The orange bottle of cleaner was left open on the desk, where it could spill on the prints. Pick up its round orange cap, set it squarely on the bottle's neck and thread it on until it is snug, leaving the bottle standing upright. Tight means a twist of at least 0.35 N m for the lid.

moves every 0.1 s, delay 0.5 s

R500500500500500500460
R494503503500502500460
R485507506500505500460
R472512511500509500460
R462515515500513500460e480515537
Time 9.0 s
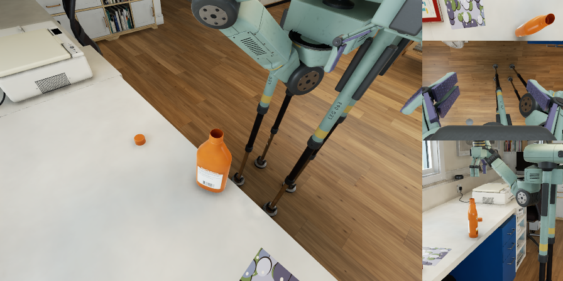C550 R570548322500600500433500574120e507531370

R453518519500516500465e480516549
R447520522500517500500e482519555
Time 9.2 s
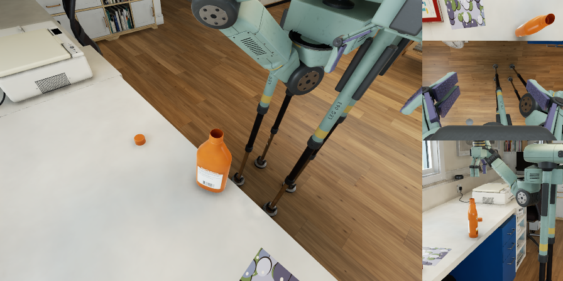C550 R569549322500600500433500575114e507532370

R444522523500518500500e486521557
R445522522501517501500e492519556
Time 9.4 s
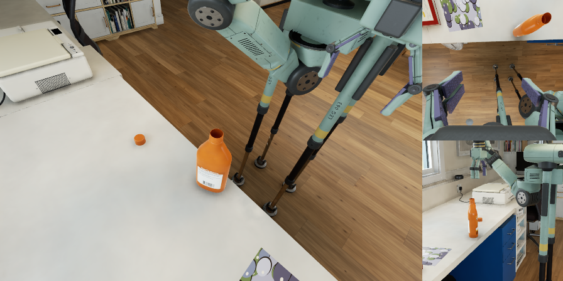C550 R563551324500600500438500579097e503535375

R444522522501517501500e502511560
R444522523500518501500e512502563
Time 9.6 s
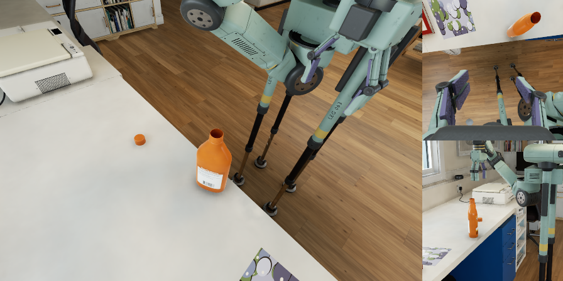C550 R554555328500600500448500585079e499538385

R444523523500518500500e514503558
R445524522500518501500e516503548
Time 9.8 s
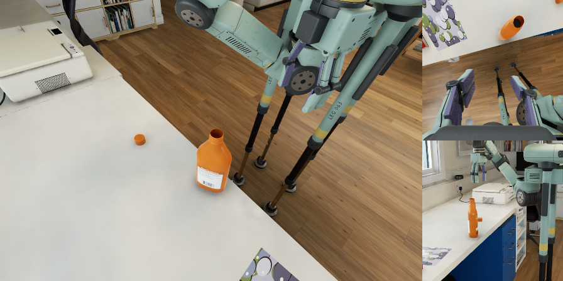C550 R542560333501600499460501592062e496543398

R444526522500518501500e516504541
R443526523500518501500e512509532
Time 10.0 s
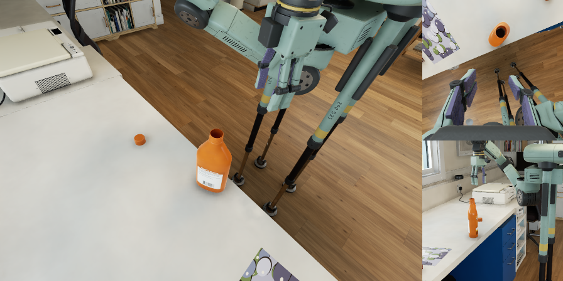C550 R530565338500600500472500596063e496546410

R444527522500518501500e506515524
R445529521500518501500e503517519
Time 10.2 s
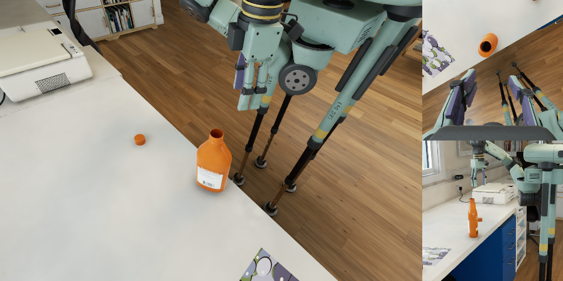C550 R518570343501600500485500599063e499547423

R447531520500518501500e508505517
R447533520500518501500e509500514
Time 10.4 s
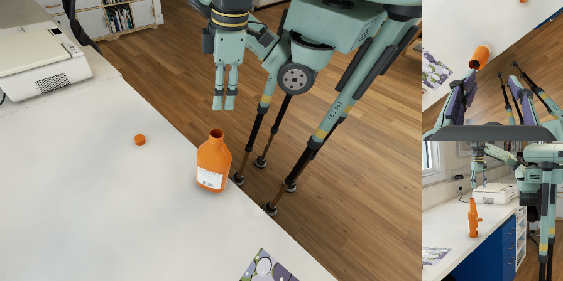C550 R506575348501600500498500600063e502548432

R449534520501517501500
R451537519500515501500
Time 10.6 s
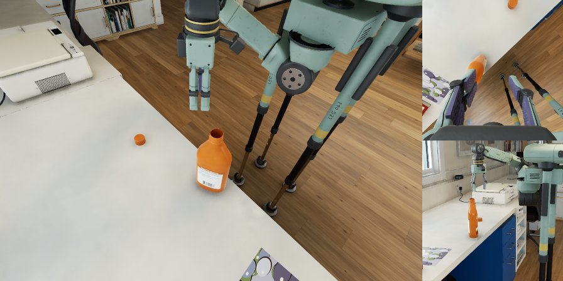C550 R494581354501600500512500599063e504551438

R452542518500512501500
R456545517500509501500
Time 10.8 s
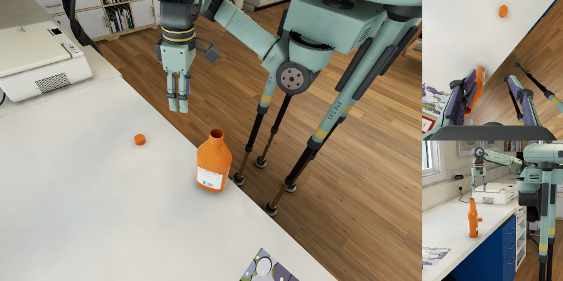C550 R483588358501600500525500597063e505553441

R460550514500505502500
R464554512500502502500
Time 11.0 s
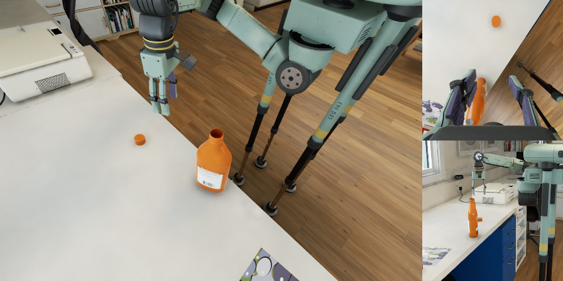C550 R472595363501600500537499593063e506555443

R473552509
R481546506
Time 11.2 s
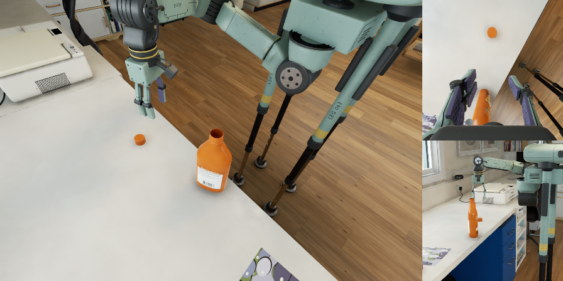C550 R462604367501600500546500589063e505559444

R489536503
R494526500
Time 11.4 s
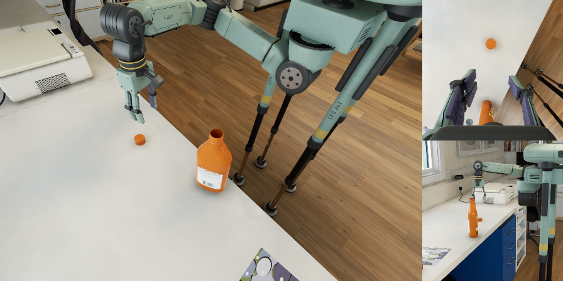C550 R453614371501600500550500587063e503565445

R498514499
R499505499
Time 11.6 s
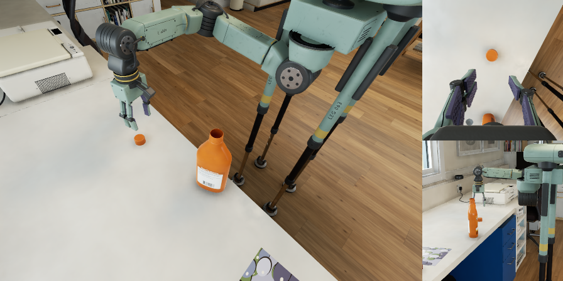C550 R447625373501600500550500586063e502571445

hold
hold
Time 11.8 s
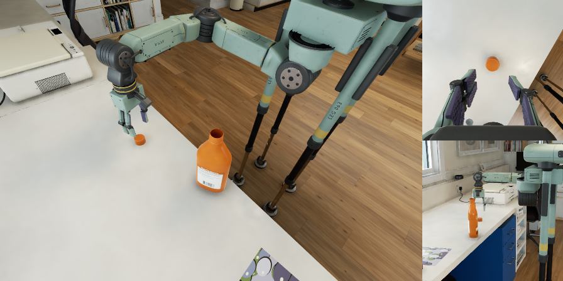C550 R445634375501600500550500586063e501575445

R499506501
R498513502
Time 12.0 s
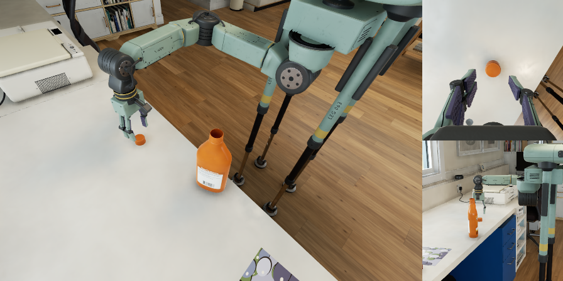C550 R444637374500600500550500587063e501577445

R498520503
R499522502
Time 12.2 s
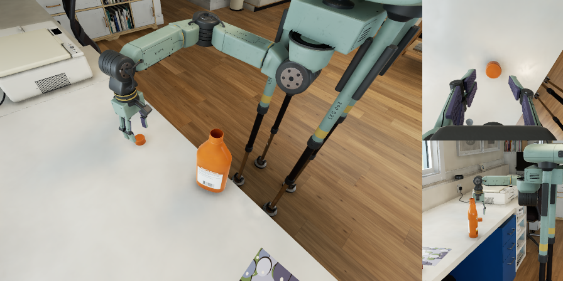C550 R444637374500600500550500587063e501577445

R500520501
R500516501
R500511500
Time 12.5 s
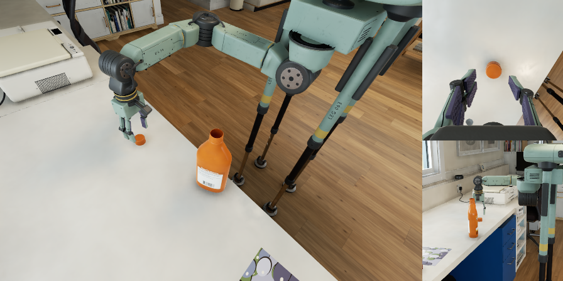C550 R444639375500600500550500587062e501578445

R500507500500500500460
R500503500500500500460
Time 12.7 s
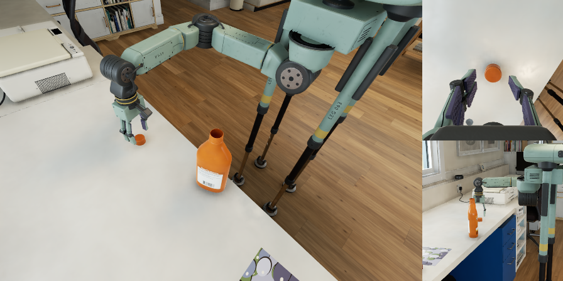C550 R443643375500600500550500587062e501580445

R500501500500500500460
R500500500500500500460
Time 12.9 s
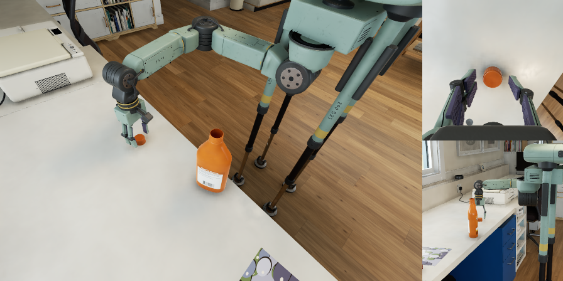C550 R443647375500600500550500587063e501582445

R500500500500500500460
R500500500500500500461
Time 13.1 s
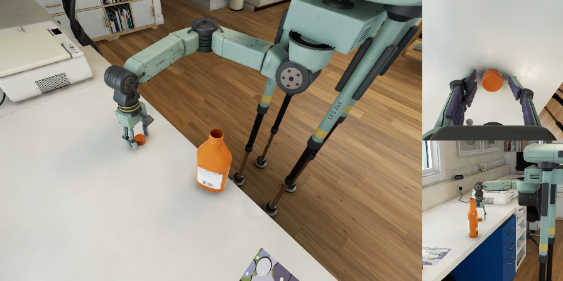C550 R443650375500600500550500587062e501583445

hold
hold
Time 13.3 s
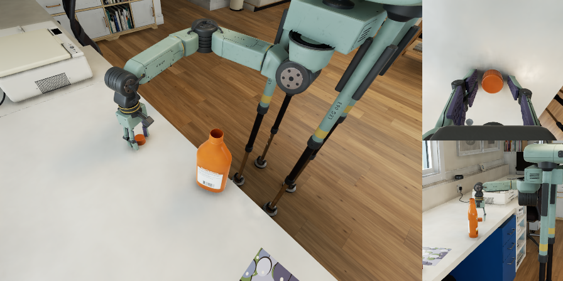C550 R443650375500600500550500587051e501583445

hold
hold
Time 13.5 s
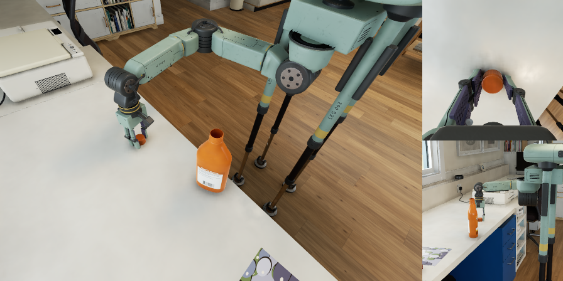C550 R443650375500600500550500587038e501583445

R500492500500497500500
R501483499500495500500
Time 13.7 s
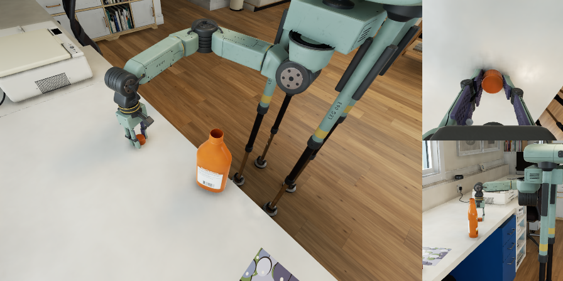C550 R443650375500600500550500587038e501583445

R504473497500492500500
R508465494500490500500
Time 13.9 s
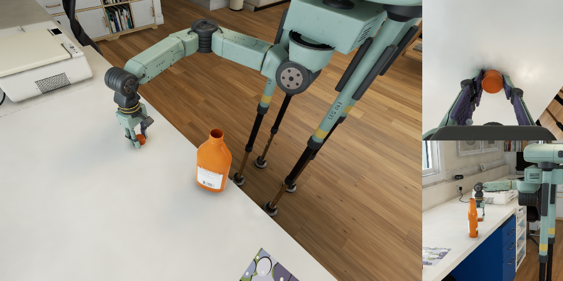C550 R443650375500600500550500587038e501583445

R514455491500488500500
R520449487500487499500
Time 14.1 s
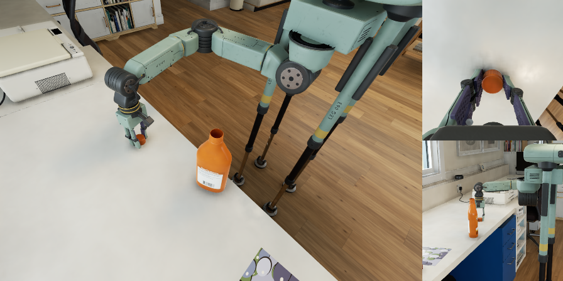C550 R443650375500600500550500587038e501582445

R526448483500487499500
R529450480501487499500
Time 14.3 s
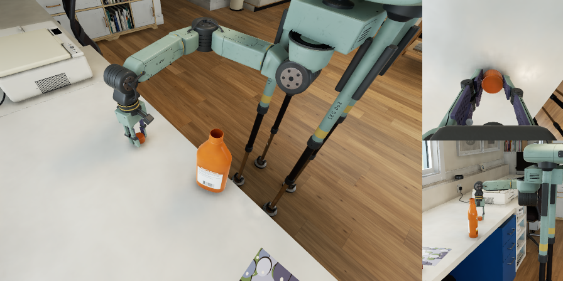C550 R444645375500600500546500589038e501580445

R532452479501486499500
R534455477500486499500
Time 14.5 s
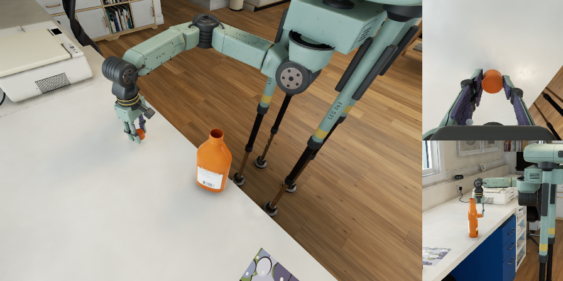C550 R446637374499600500538501592038e502575445

R536457475500486499500
R538459474500487499500
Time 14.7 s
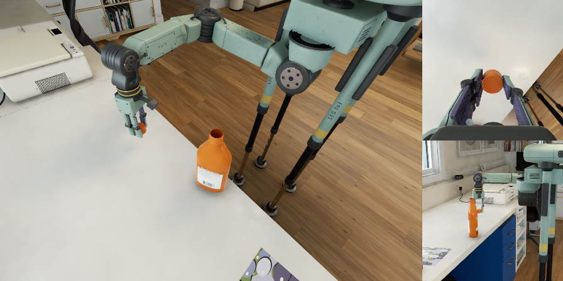C550 R450626371500600500529500596038e502569445

R540462473500487499500
R541465472500487499500
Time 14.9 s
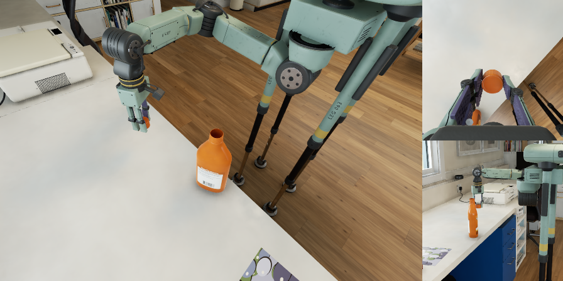C550 R457615366499600500519500598038e502564443

R542469472500487500500
R543474472500487500500
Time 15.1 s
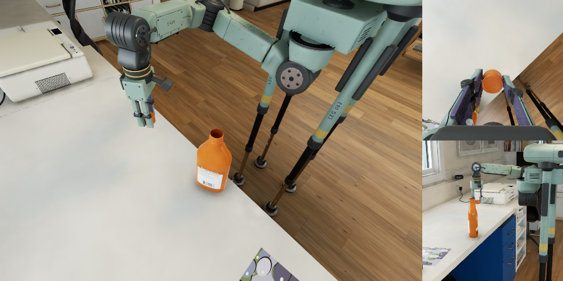C550 R464606361500600500509500600038e502559441

R538482475499488499500
R532488478500490499500
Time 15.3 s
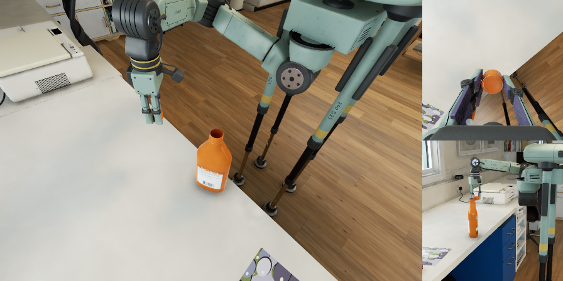C550 R472597356500600500499500600038e502555437

R524494483500492499500
R516497489500494499500
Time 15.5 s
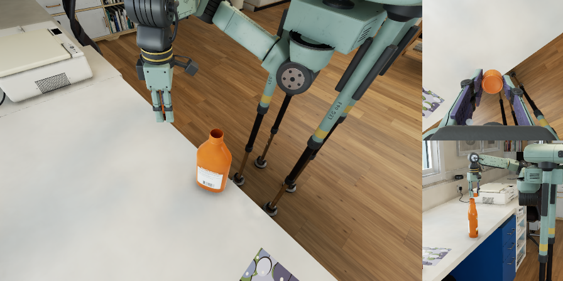C550 R481590349500600500489500599038e501551433

R508499494
hold
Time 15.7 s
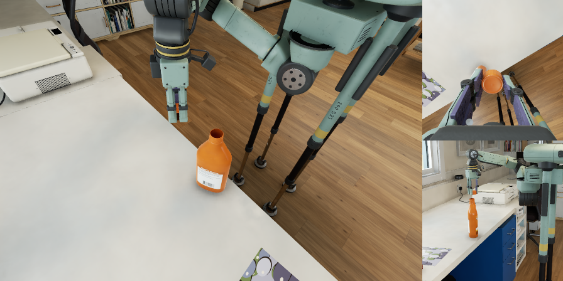C550 R490585344499600500480499598038e501548429

hold
hold
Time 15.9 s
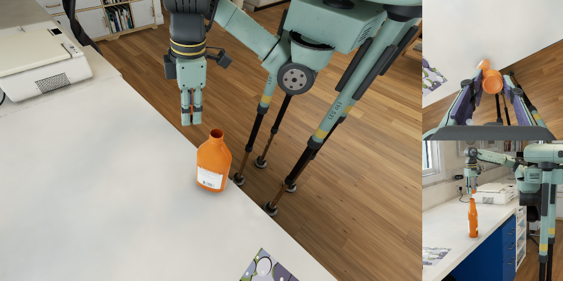C550 R496583339499600501473499596038e500547425

R504500499500494500500e500499500
R510501497500487500500
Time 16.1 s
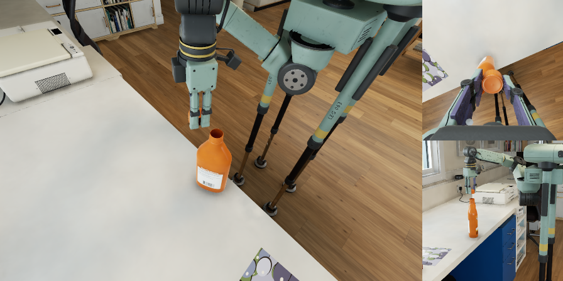C550 R499582337500600500469500595038e499547423

R514501495500479500500
R516501494500473500500
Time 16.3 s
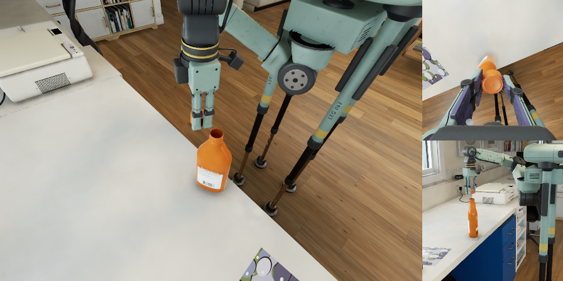C550 R500582337500600500469500595038e499547423

R516502494500468500500
R516503495500465500500e492512489
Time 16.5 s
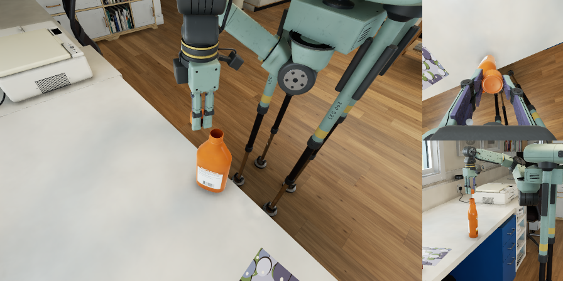C550 R500582337500600500466500594038e499547423

R513504496500467499500e498502495
R509505497500473499500e500498498
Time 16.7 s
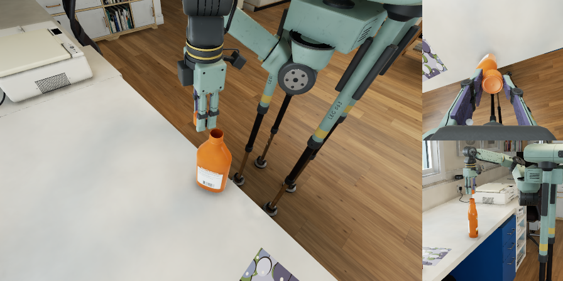C550 R503582336500600500453500588038e498548422

R505504498500480500500e498503498
R502504499500487500500e497506498
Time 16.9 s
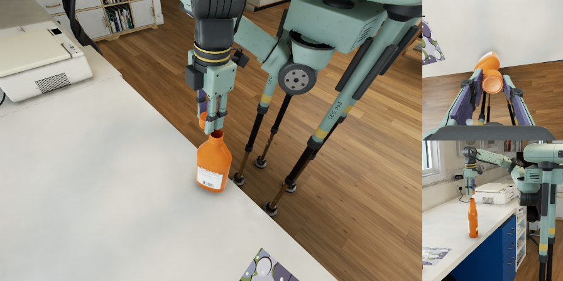C550 R506583335500600500434500575038e496551419

R501505500500493500500
R500506500
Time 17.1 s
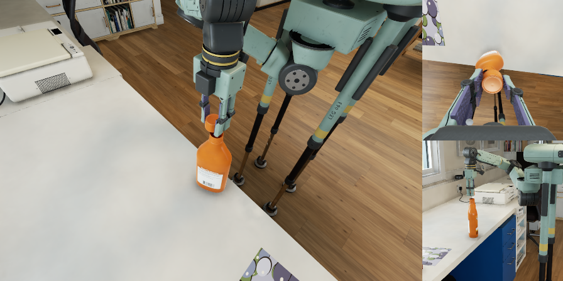C550 R509584334500600500417500556038e495552418

R500506500
R500506500
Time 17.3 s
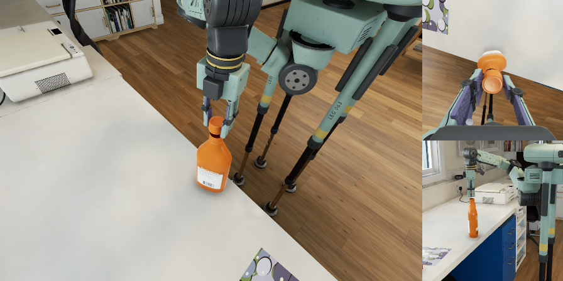C550 R511585333500600500409500542038e495552417

R500507500
R500508500
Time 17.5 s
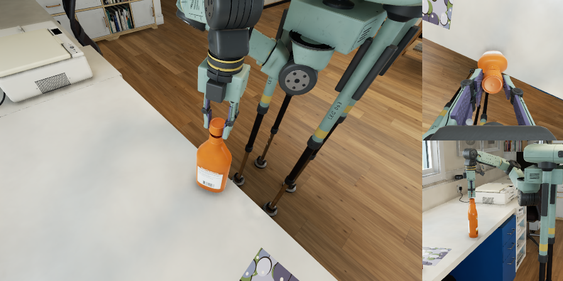C550 R511586333500600500407500537038e494553417

R500509500
R500510500
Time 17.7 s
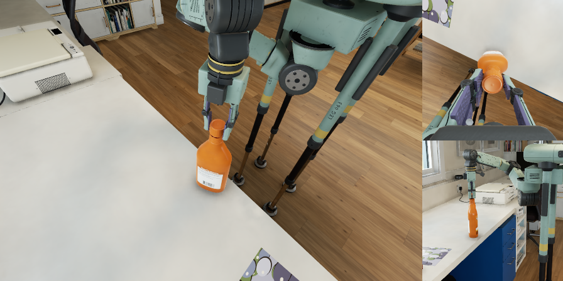C550 R511587333500600500407500536038e494554417

R500509500
R500507500
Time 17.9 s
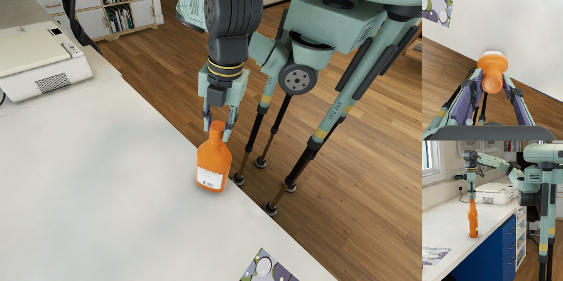C550 R511588333500600500407500536038e494555417

hold
hold
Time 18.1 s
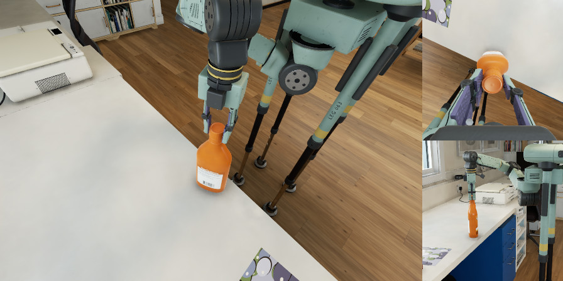C550 R511590333500600500407500536038e493556417

R500503500500511500500
R500503500500523500500
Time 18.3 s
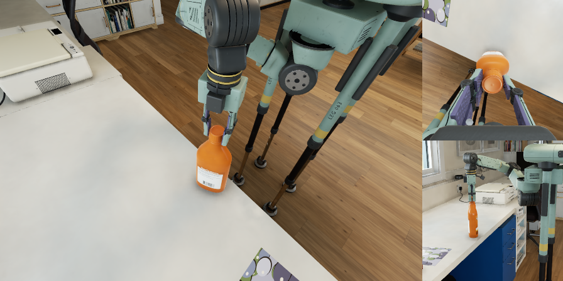C550 R511592333500600500407500536038e493557418

R500503500500536500500
R500503500500546500500e513475509
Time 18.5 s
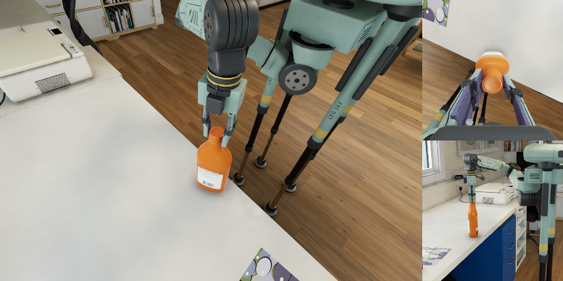C550 R511593333500600500407500536038e493557418

R500503500500552500500e513476508
R500503500500553500500e507488504
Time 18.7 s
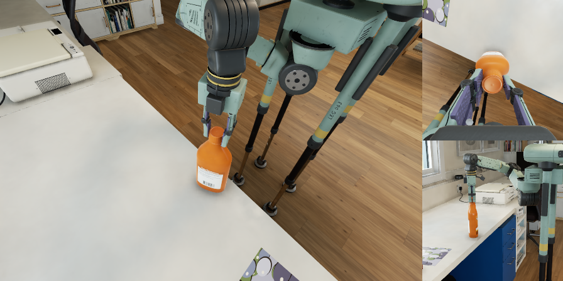C550 R511593333500600500409500542038e493556418

R500503500500552500500e501499501
R500503500500551500500e499502500
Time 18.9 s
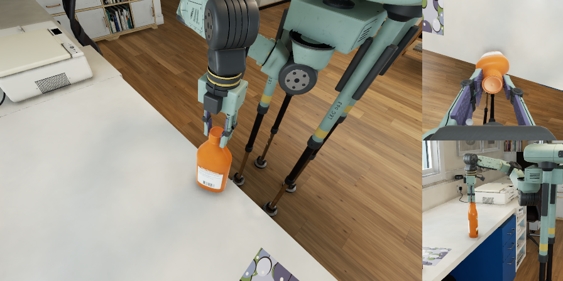C550 R511593333500600500422500562038e495553419

R500503500500553500500e499502500
R500503500500552500500e499502500
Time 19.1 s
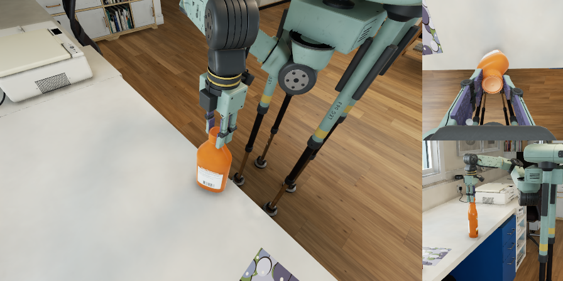C550 R511593333500600500450500587038e498548421

R500503500500551500500e501499500
R500503500500552500500e499502500
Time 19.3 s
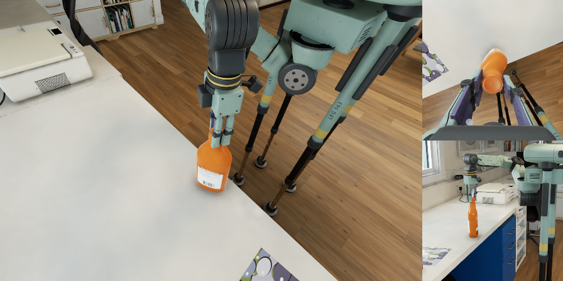C550 R511593333500600500485500599038e498547421

R500503500500553500500e500500501
R500503500500553500500e500499501
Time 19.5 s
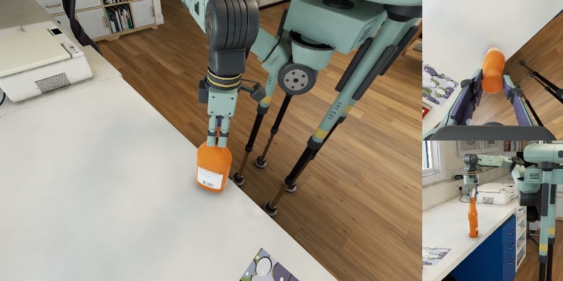C550 R511593333500600500524500597038e498547421

R500504500500553500500e500500501
R499505500500552500500e499502500
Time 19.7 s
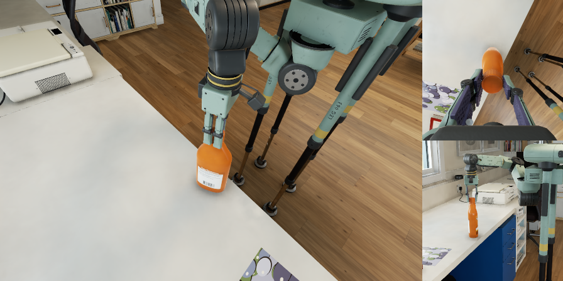C550 R511593333500600500558500582038e498547421

R499506500500551500500e498504500
R499508500500552500500e498505500
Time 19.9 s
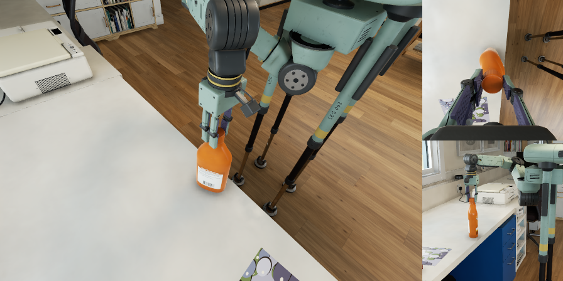C550 R511593333500600500584500554038e498547421

R500509500500552500500e500502501
R500511500500551500500e498505501
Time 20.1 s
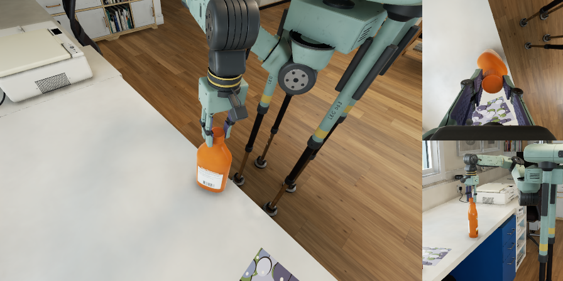C550 R511593333500600500598500518038e498547421

R499512500500545500500e499503502
R499513500500536500500e500503502
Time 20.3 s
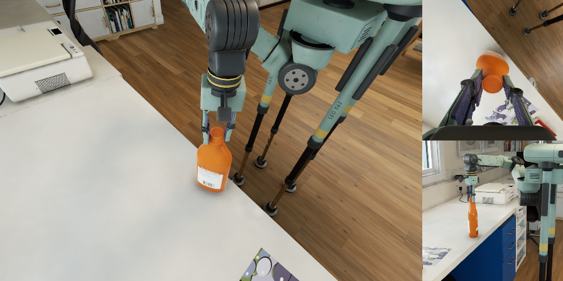C550 R511593333500600500598500481038e498547421

R500513500500521500500e499505502
hold
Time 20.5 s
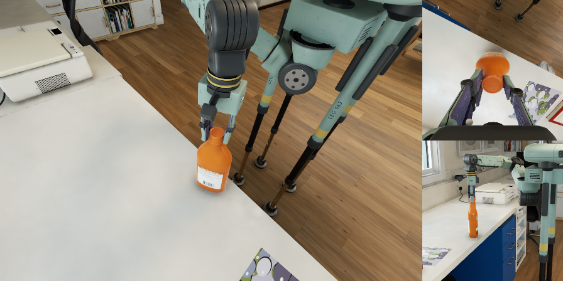C550 R511593333500600500584500445038e498547421

hold
hold
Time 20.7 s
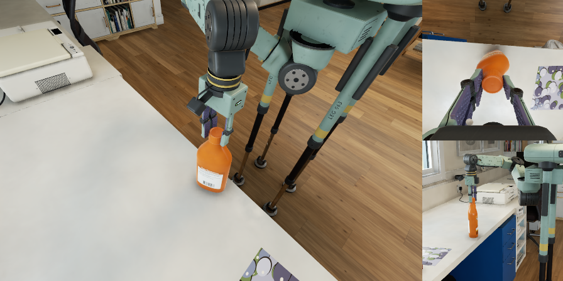C550 R511593333500600500561500421038e498547421

R499516500500513499500
R499518500500526499500e497508501
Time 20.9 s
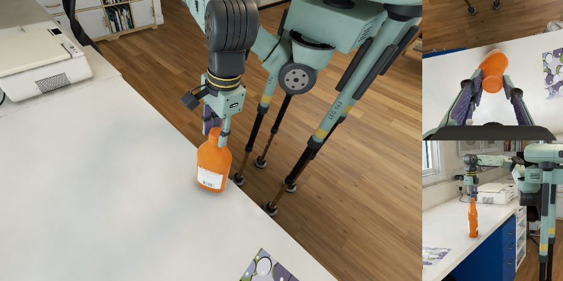C550 R511593333500600500546500411038e498547421

R499519500500534500500e496509501
R499519499501539500500e495510500
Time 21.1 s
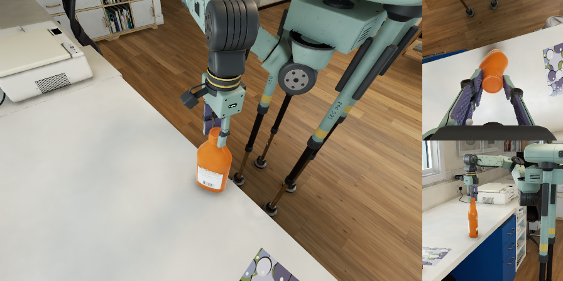C550 R511593333500600500545500411038e498547421

R500517499501542499500e498505500
R500514499501537500500e495509499
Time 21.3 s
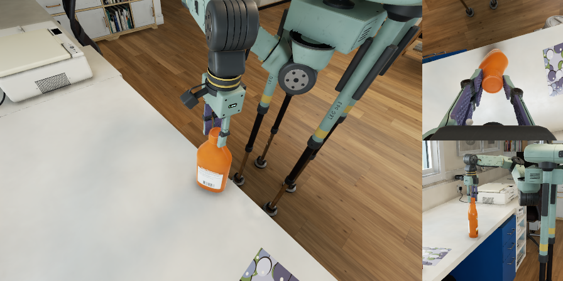C550 R511593333500600500539500408038e499546421

R500513499500524500500e495511500
Re496509500
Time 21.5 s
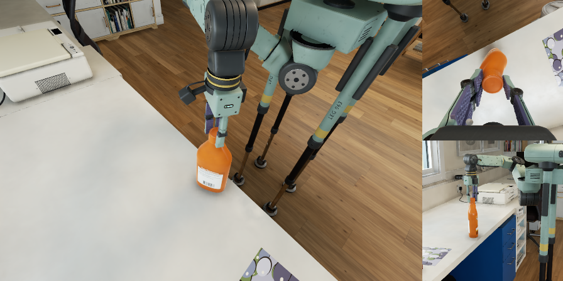C550 R511594333500600499516499401038e498547421

R499512500500503500500
hold
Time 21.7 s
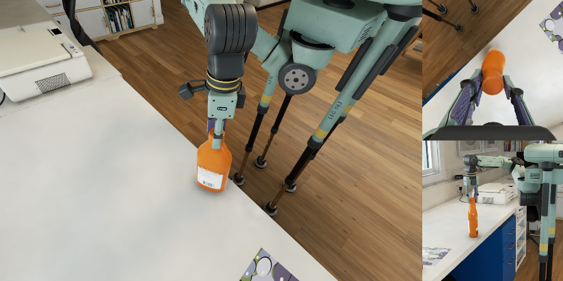C550 R511595333500600500486500401038e498548421

hold
R499508500
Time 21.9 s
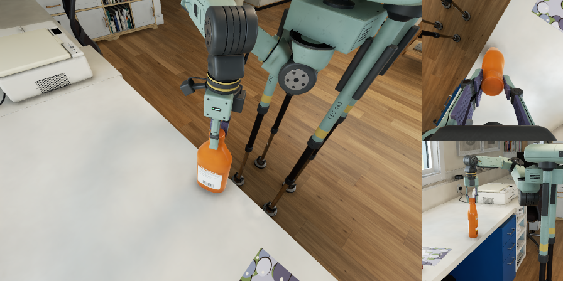C550 R511595333500600500468500405037e497549421

R500504500
R500503500
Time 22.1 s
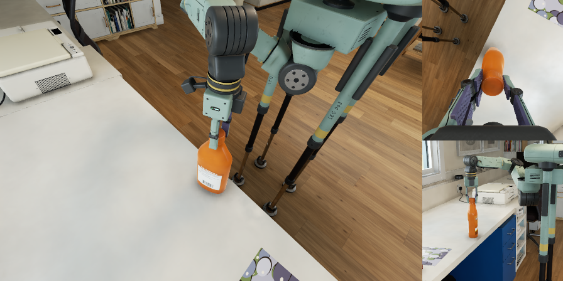C550 R511595333500600500467500406037e497550420

R500501500500501500511
hold
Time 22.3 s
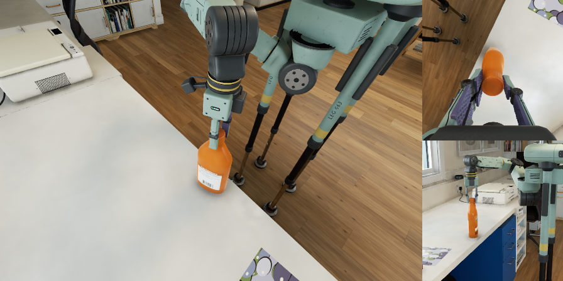C550 R511595333500600500467500406037e497550421

hold
hold
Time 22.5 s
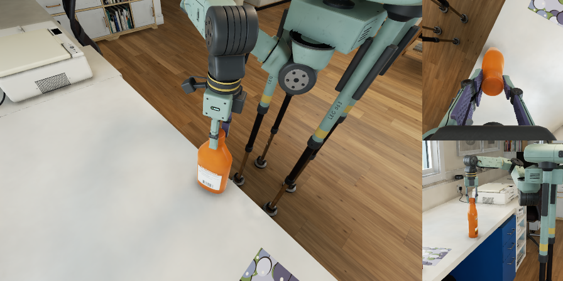C550 R511595333500600500466500406037e497549421

R500498500
R500485501
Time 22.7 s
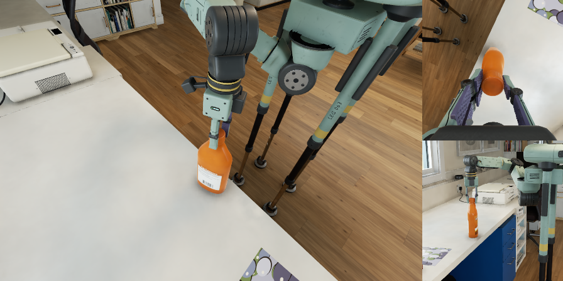C550 R511595333500600500466500406037e497549421

R499473501
R500476501
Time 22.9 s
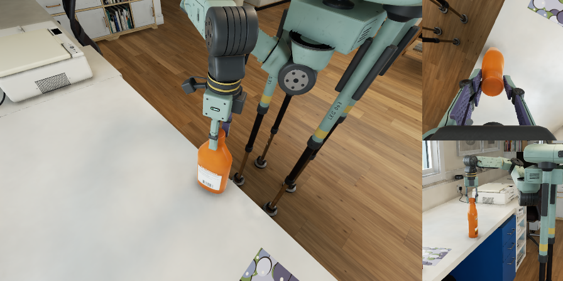C550 R511595333500600500466500406048e497549421

R500487500500500500476
hold
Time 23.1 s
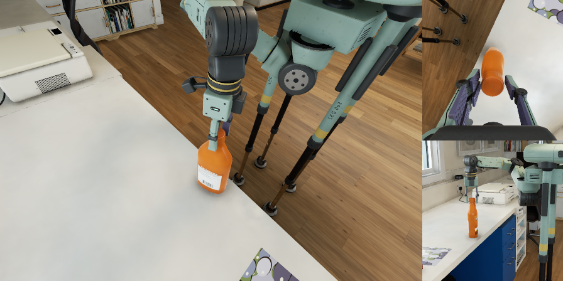C550 R511595333500600500466500406049e497549421

hold
hold
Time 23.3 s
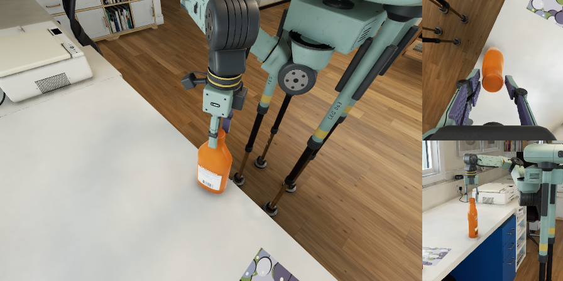C550 R511589333500600500466499406048e498547421

hold
hold
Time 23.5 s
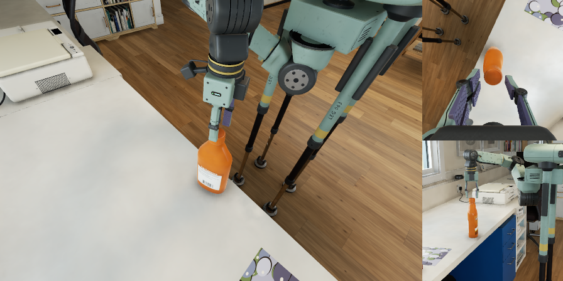C550 R511586333500600500466499406048e499545420

R500501500
R500505500
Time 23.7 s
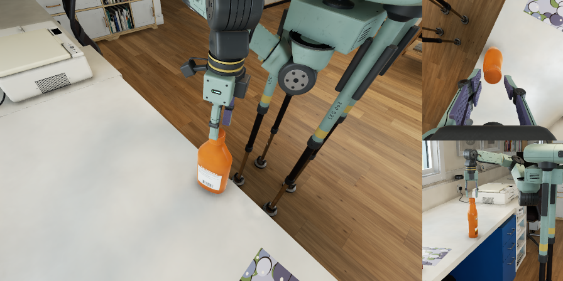C550 R511586333500600500466499406037e499545420

R500509500
R499512500
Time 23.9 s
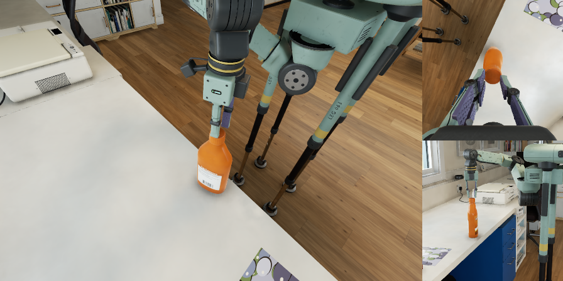C550 R511586333500600500466499406024e499545420

R499512500
hold
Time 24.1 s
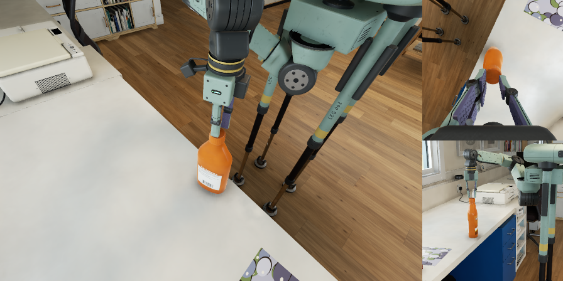C550 R511586333500600500466499406024e499545420

R499513499501500499500
hold
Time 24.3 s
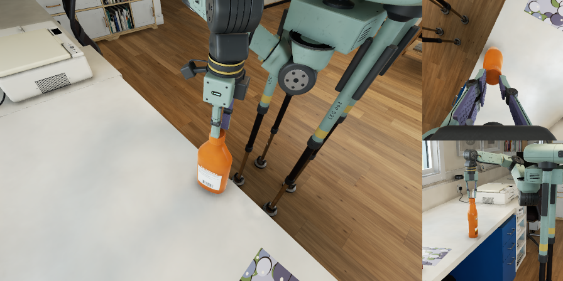C550 R511588333500600500466499406025e499546421

hold
R499518499500503500500
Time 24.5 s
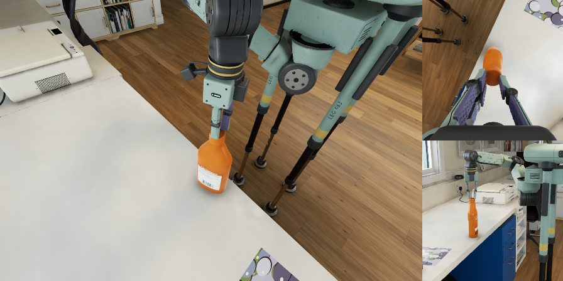C550 R511588333499600499465499406025e498546421

R499523499500508500500
R499524499500517500500e500503504
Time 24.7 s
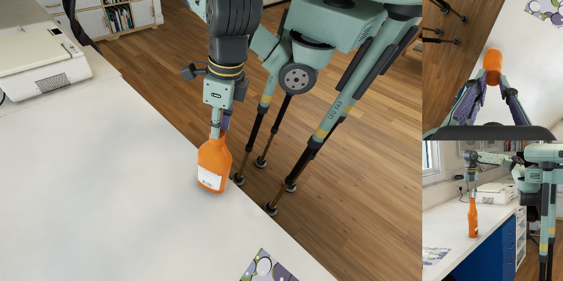C550 R511588333500600500465500406025e498546420

R498524499501522500497
R498524499501517499508
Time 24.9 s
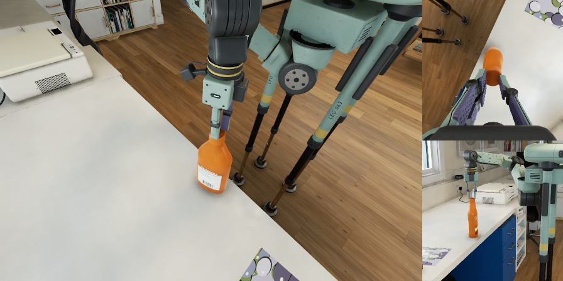C550 R511588333500600500466500406025e498546420

R498502498500499500500
R498502498500494500490
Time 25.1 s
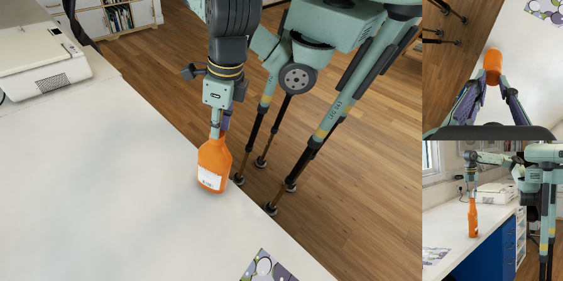C550 R511588333500600499461499408025e499545420

hold
hold
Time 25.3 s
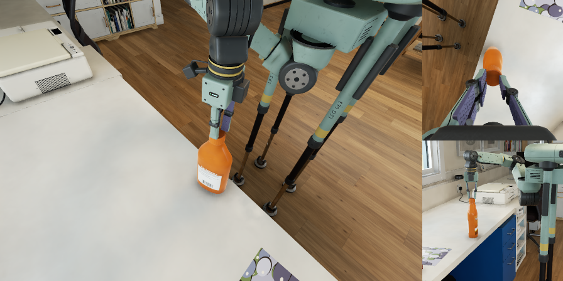C550 R511588333500600499449499414025e499544421

R500503499500500500505
hold
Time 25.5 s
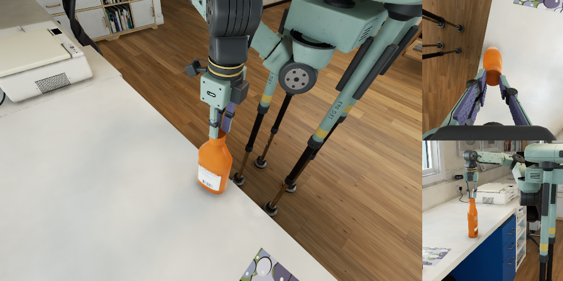C550 R511588333500600500447500415024e500543421

hold
hold
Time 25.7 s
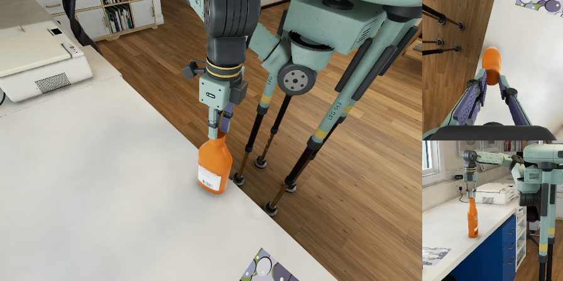C550 R511588333500600500449500414019e500544421

hold
hold
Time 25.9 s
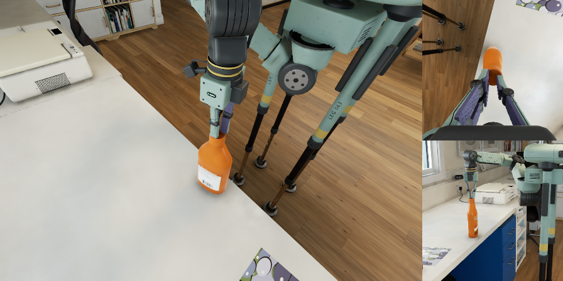C550 R511588333500600500449500414015e500544421

R500497500
R501490500500500500540
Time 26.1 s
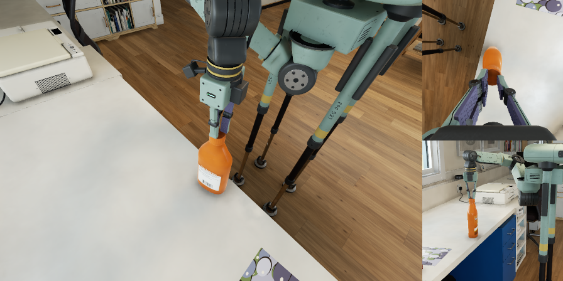C550 R511588332500600500449500414023e500544421

R501481500500500500540
R501473502500500500540
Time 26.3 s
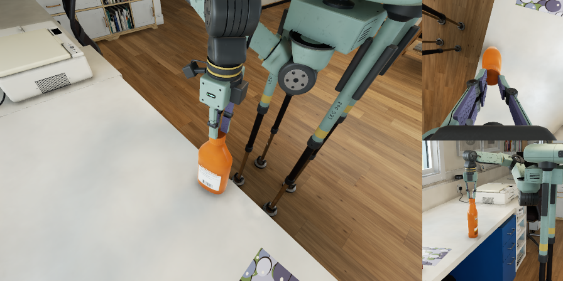C550 R510588332500600500449500414023e500544421

R505468505500500500540
R510469510500500500540
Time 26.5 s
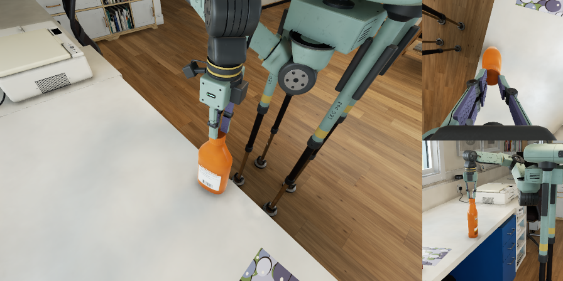C550 R510587332500600500449500414024e500543421

R515475514500500500540e507492507
R517484517501500500540e506496510
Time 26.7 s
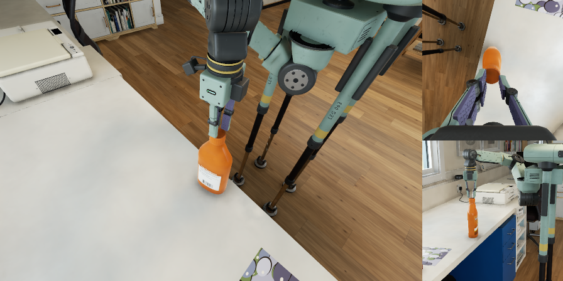C550 R511584332500600500449500414028e501542420

R515491515501500500540e505498510
R511495512500500500540
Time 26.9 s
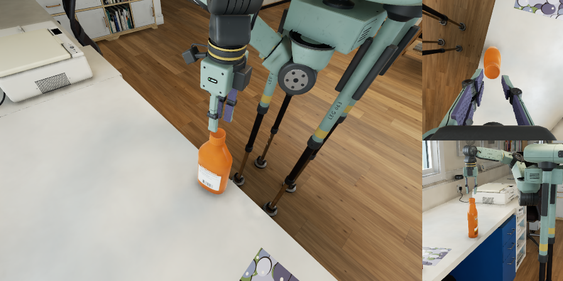C550 R511577333500600500449500414044e502539420

R506498506500500500540
R502500502500500499532
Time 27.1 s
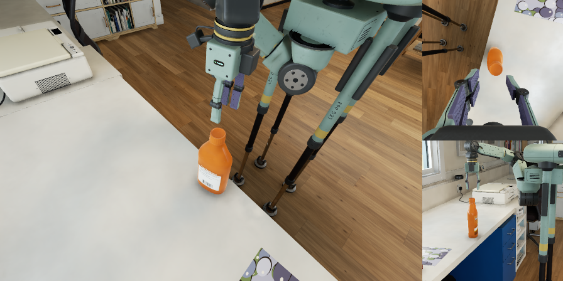C550 R515571336500600499449499414061e504537422

hold
hold
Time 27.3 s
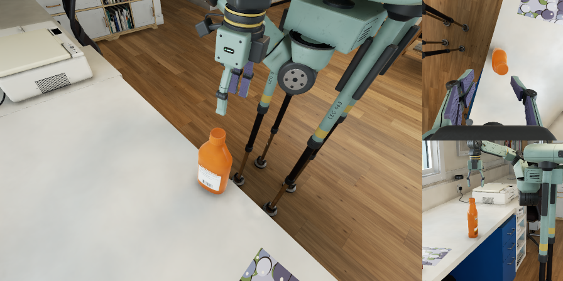C550 R518569340499600500449500414079e505536424

hold
hold
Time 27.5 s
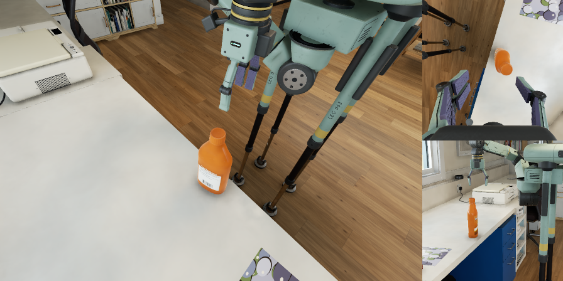C550 R520568341499600499449499414097e506536426

hold
hold
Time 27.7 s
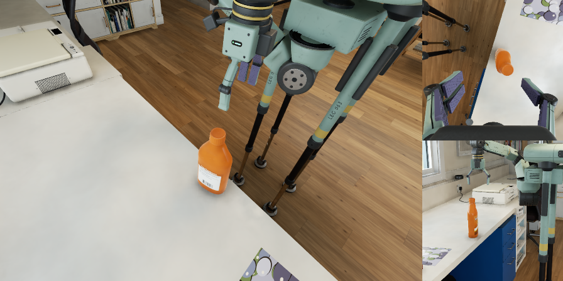C550 R520568341500600499449500414114e506537426

hold
hold
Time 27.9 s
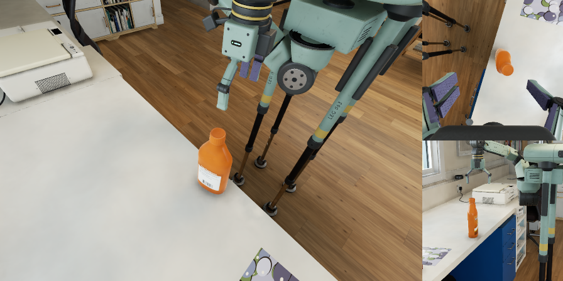C550 R520568341500600500449500414120e506537426

hold
hold
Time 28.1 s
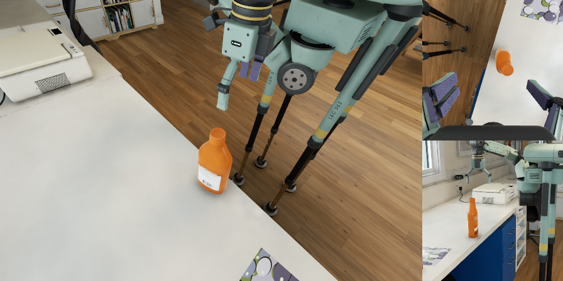C550 R520568341500600500449500414120e506537426

hold
hold
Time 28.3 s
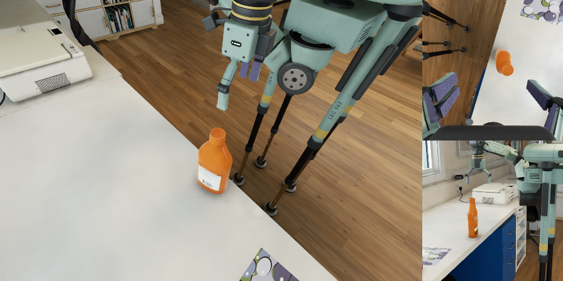C550 R520568341500600500449500414120e506537426

hold
hold
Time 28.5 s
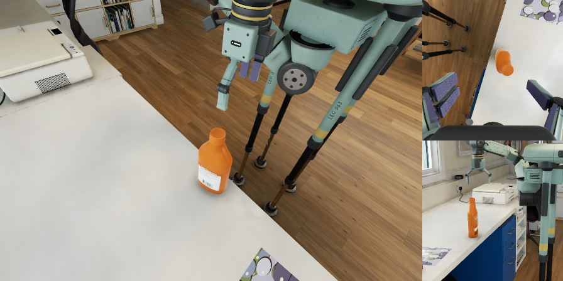C550 R520568341500600500449500414120e506537426

hold
hold
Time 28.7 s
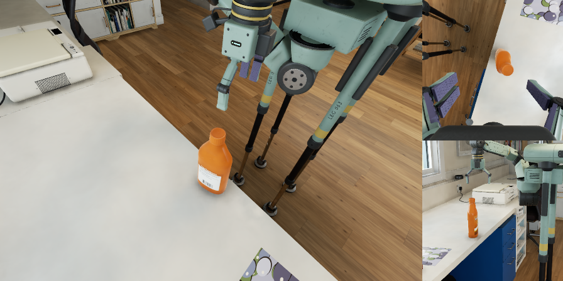C550 R520568341500600500449500414120e506537426

done
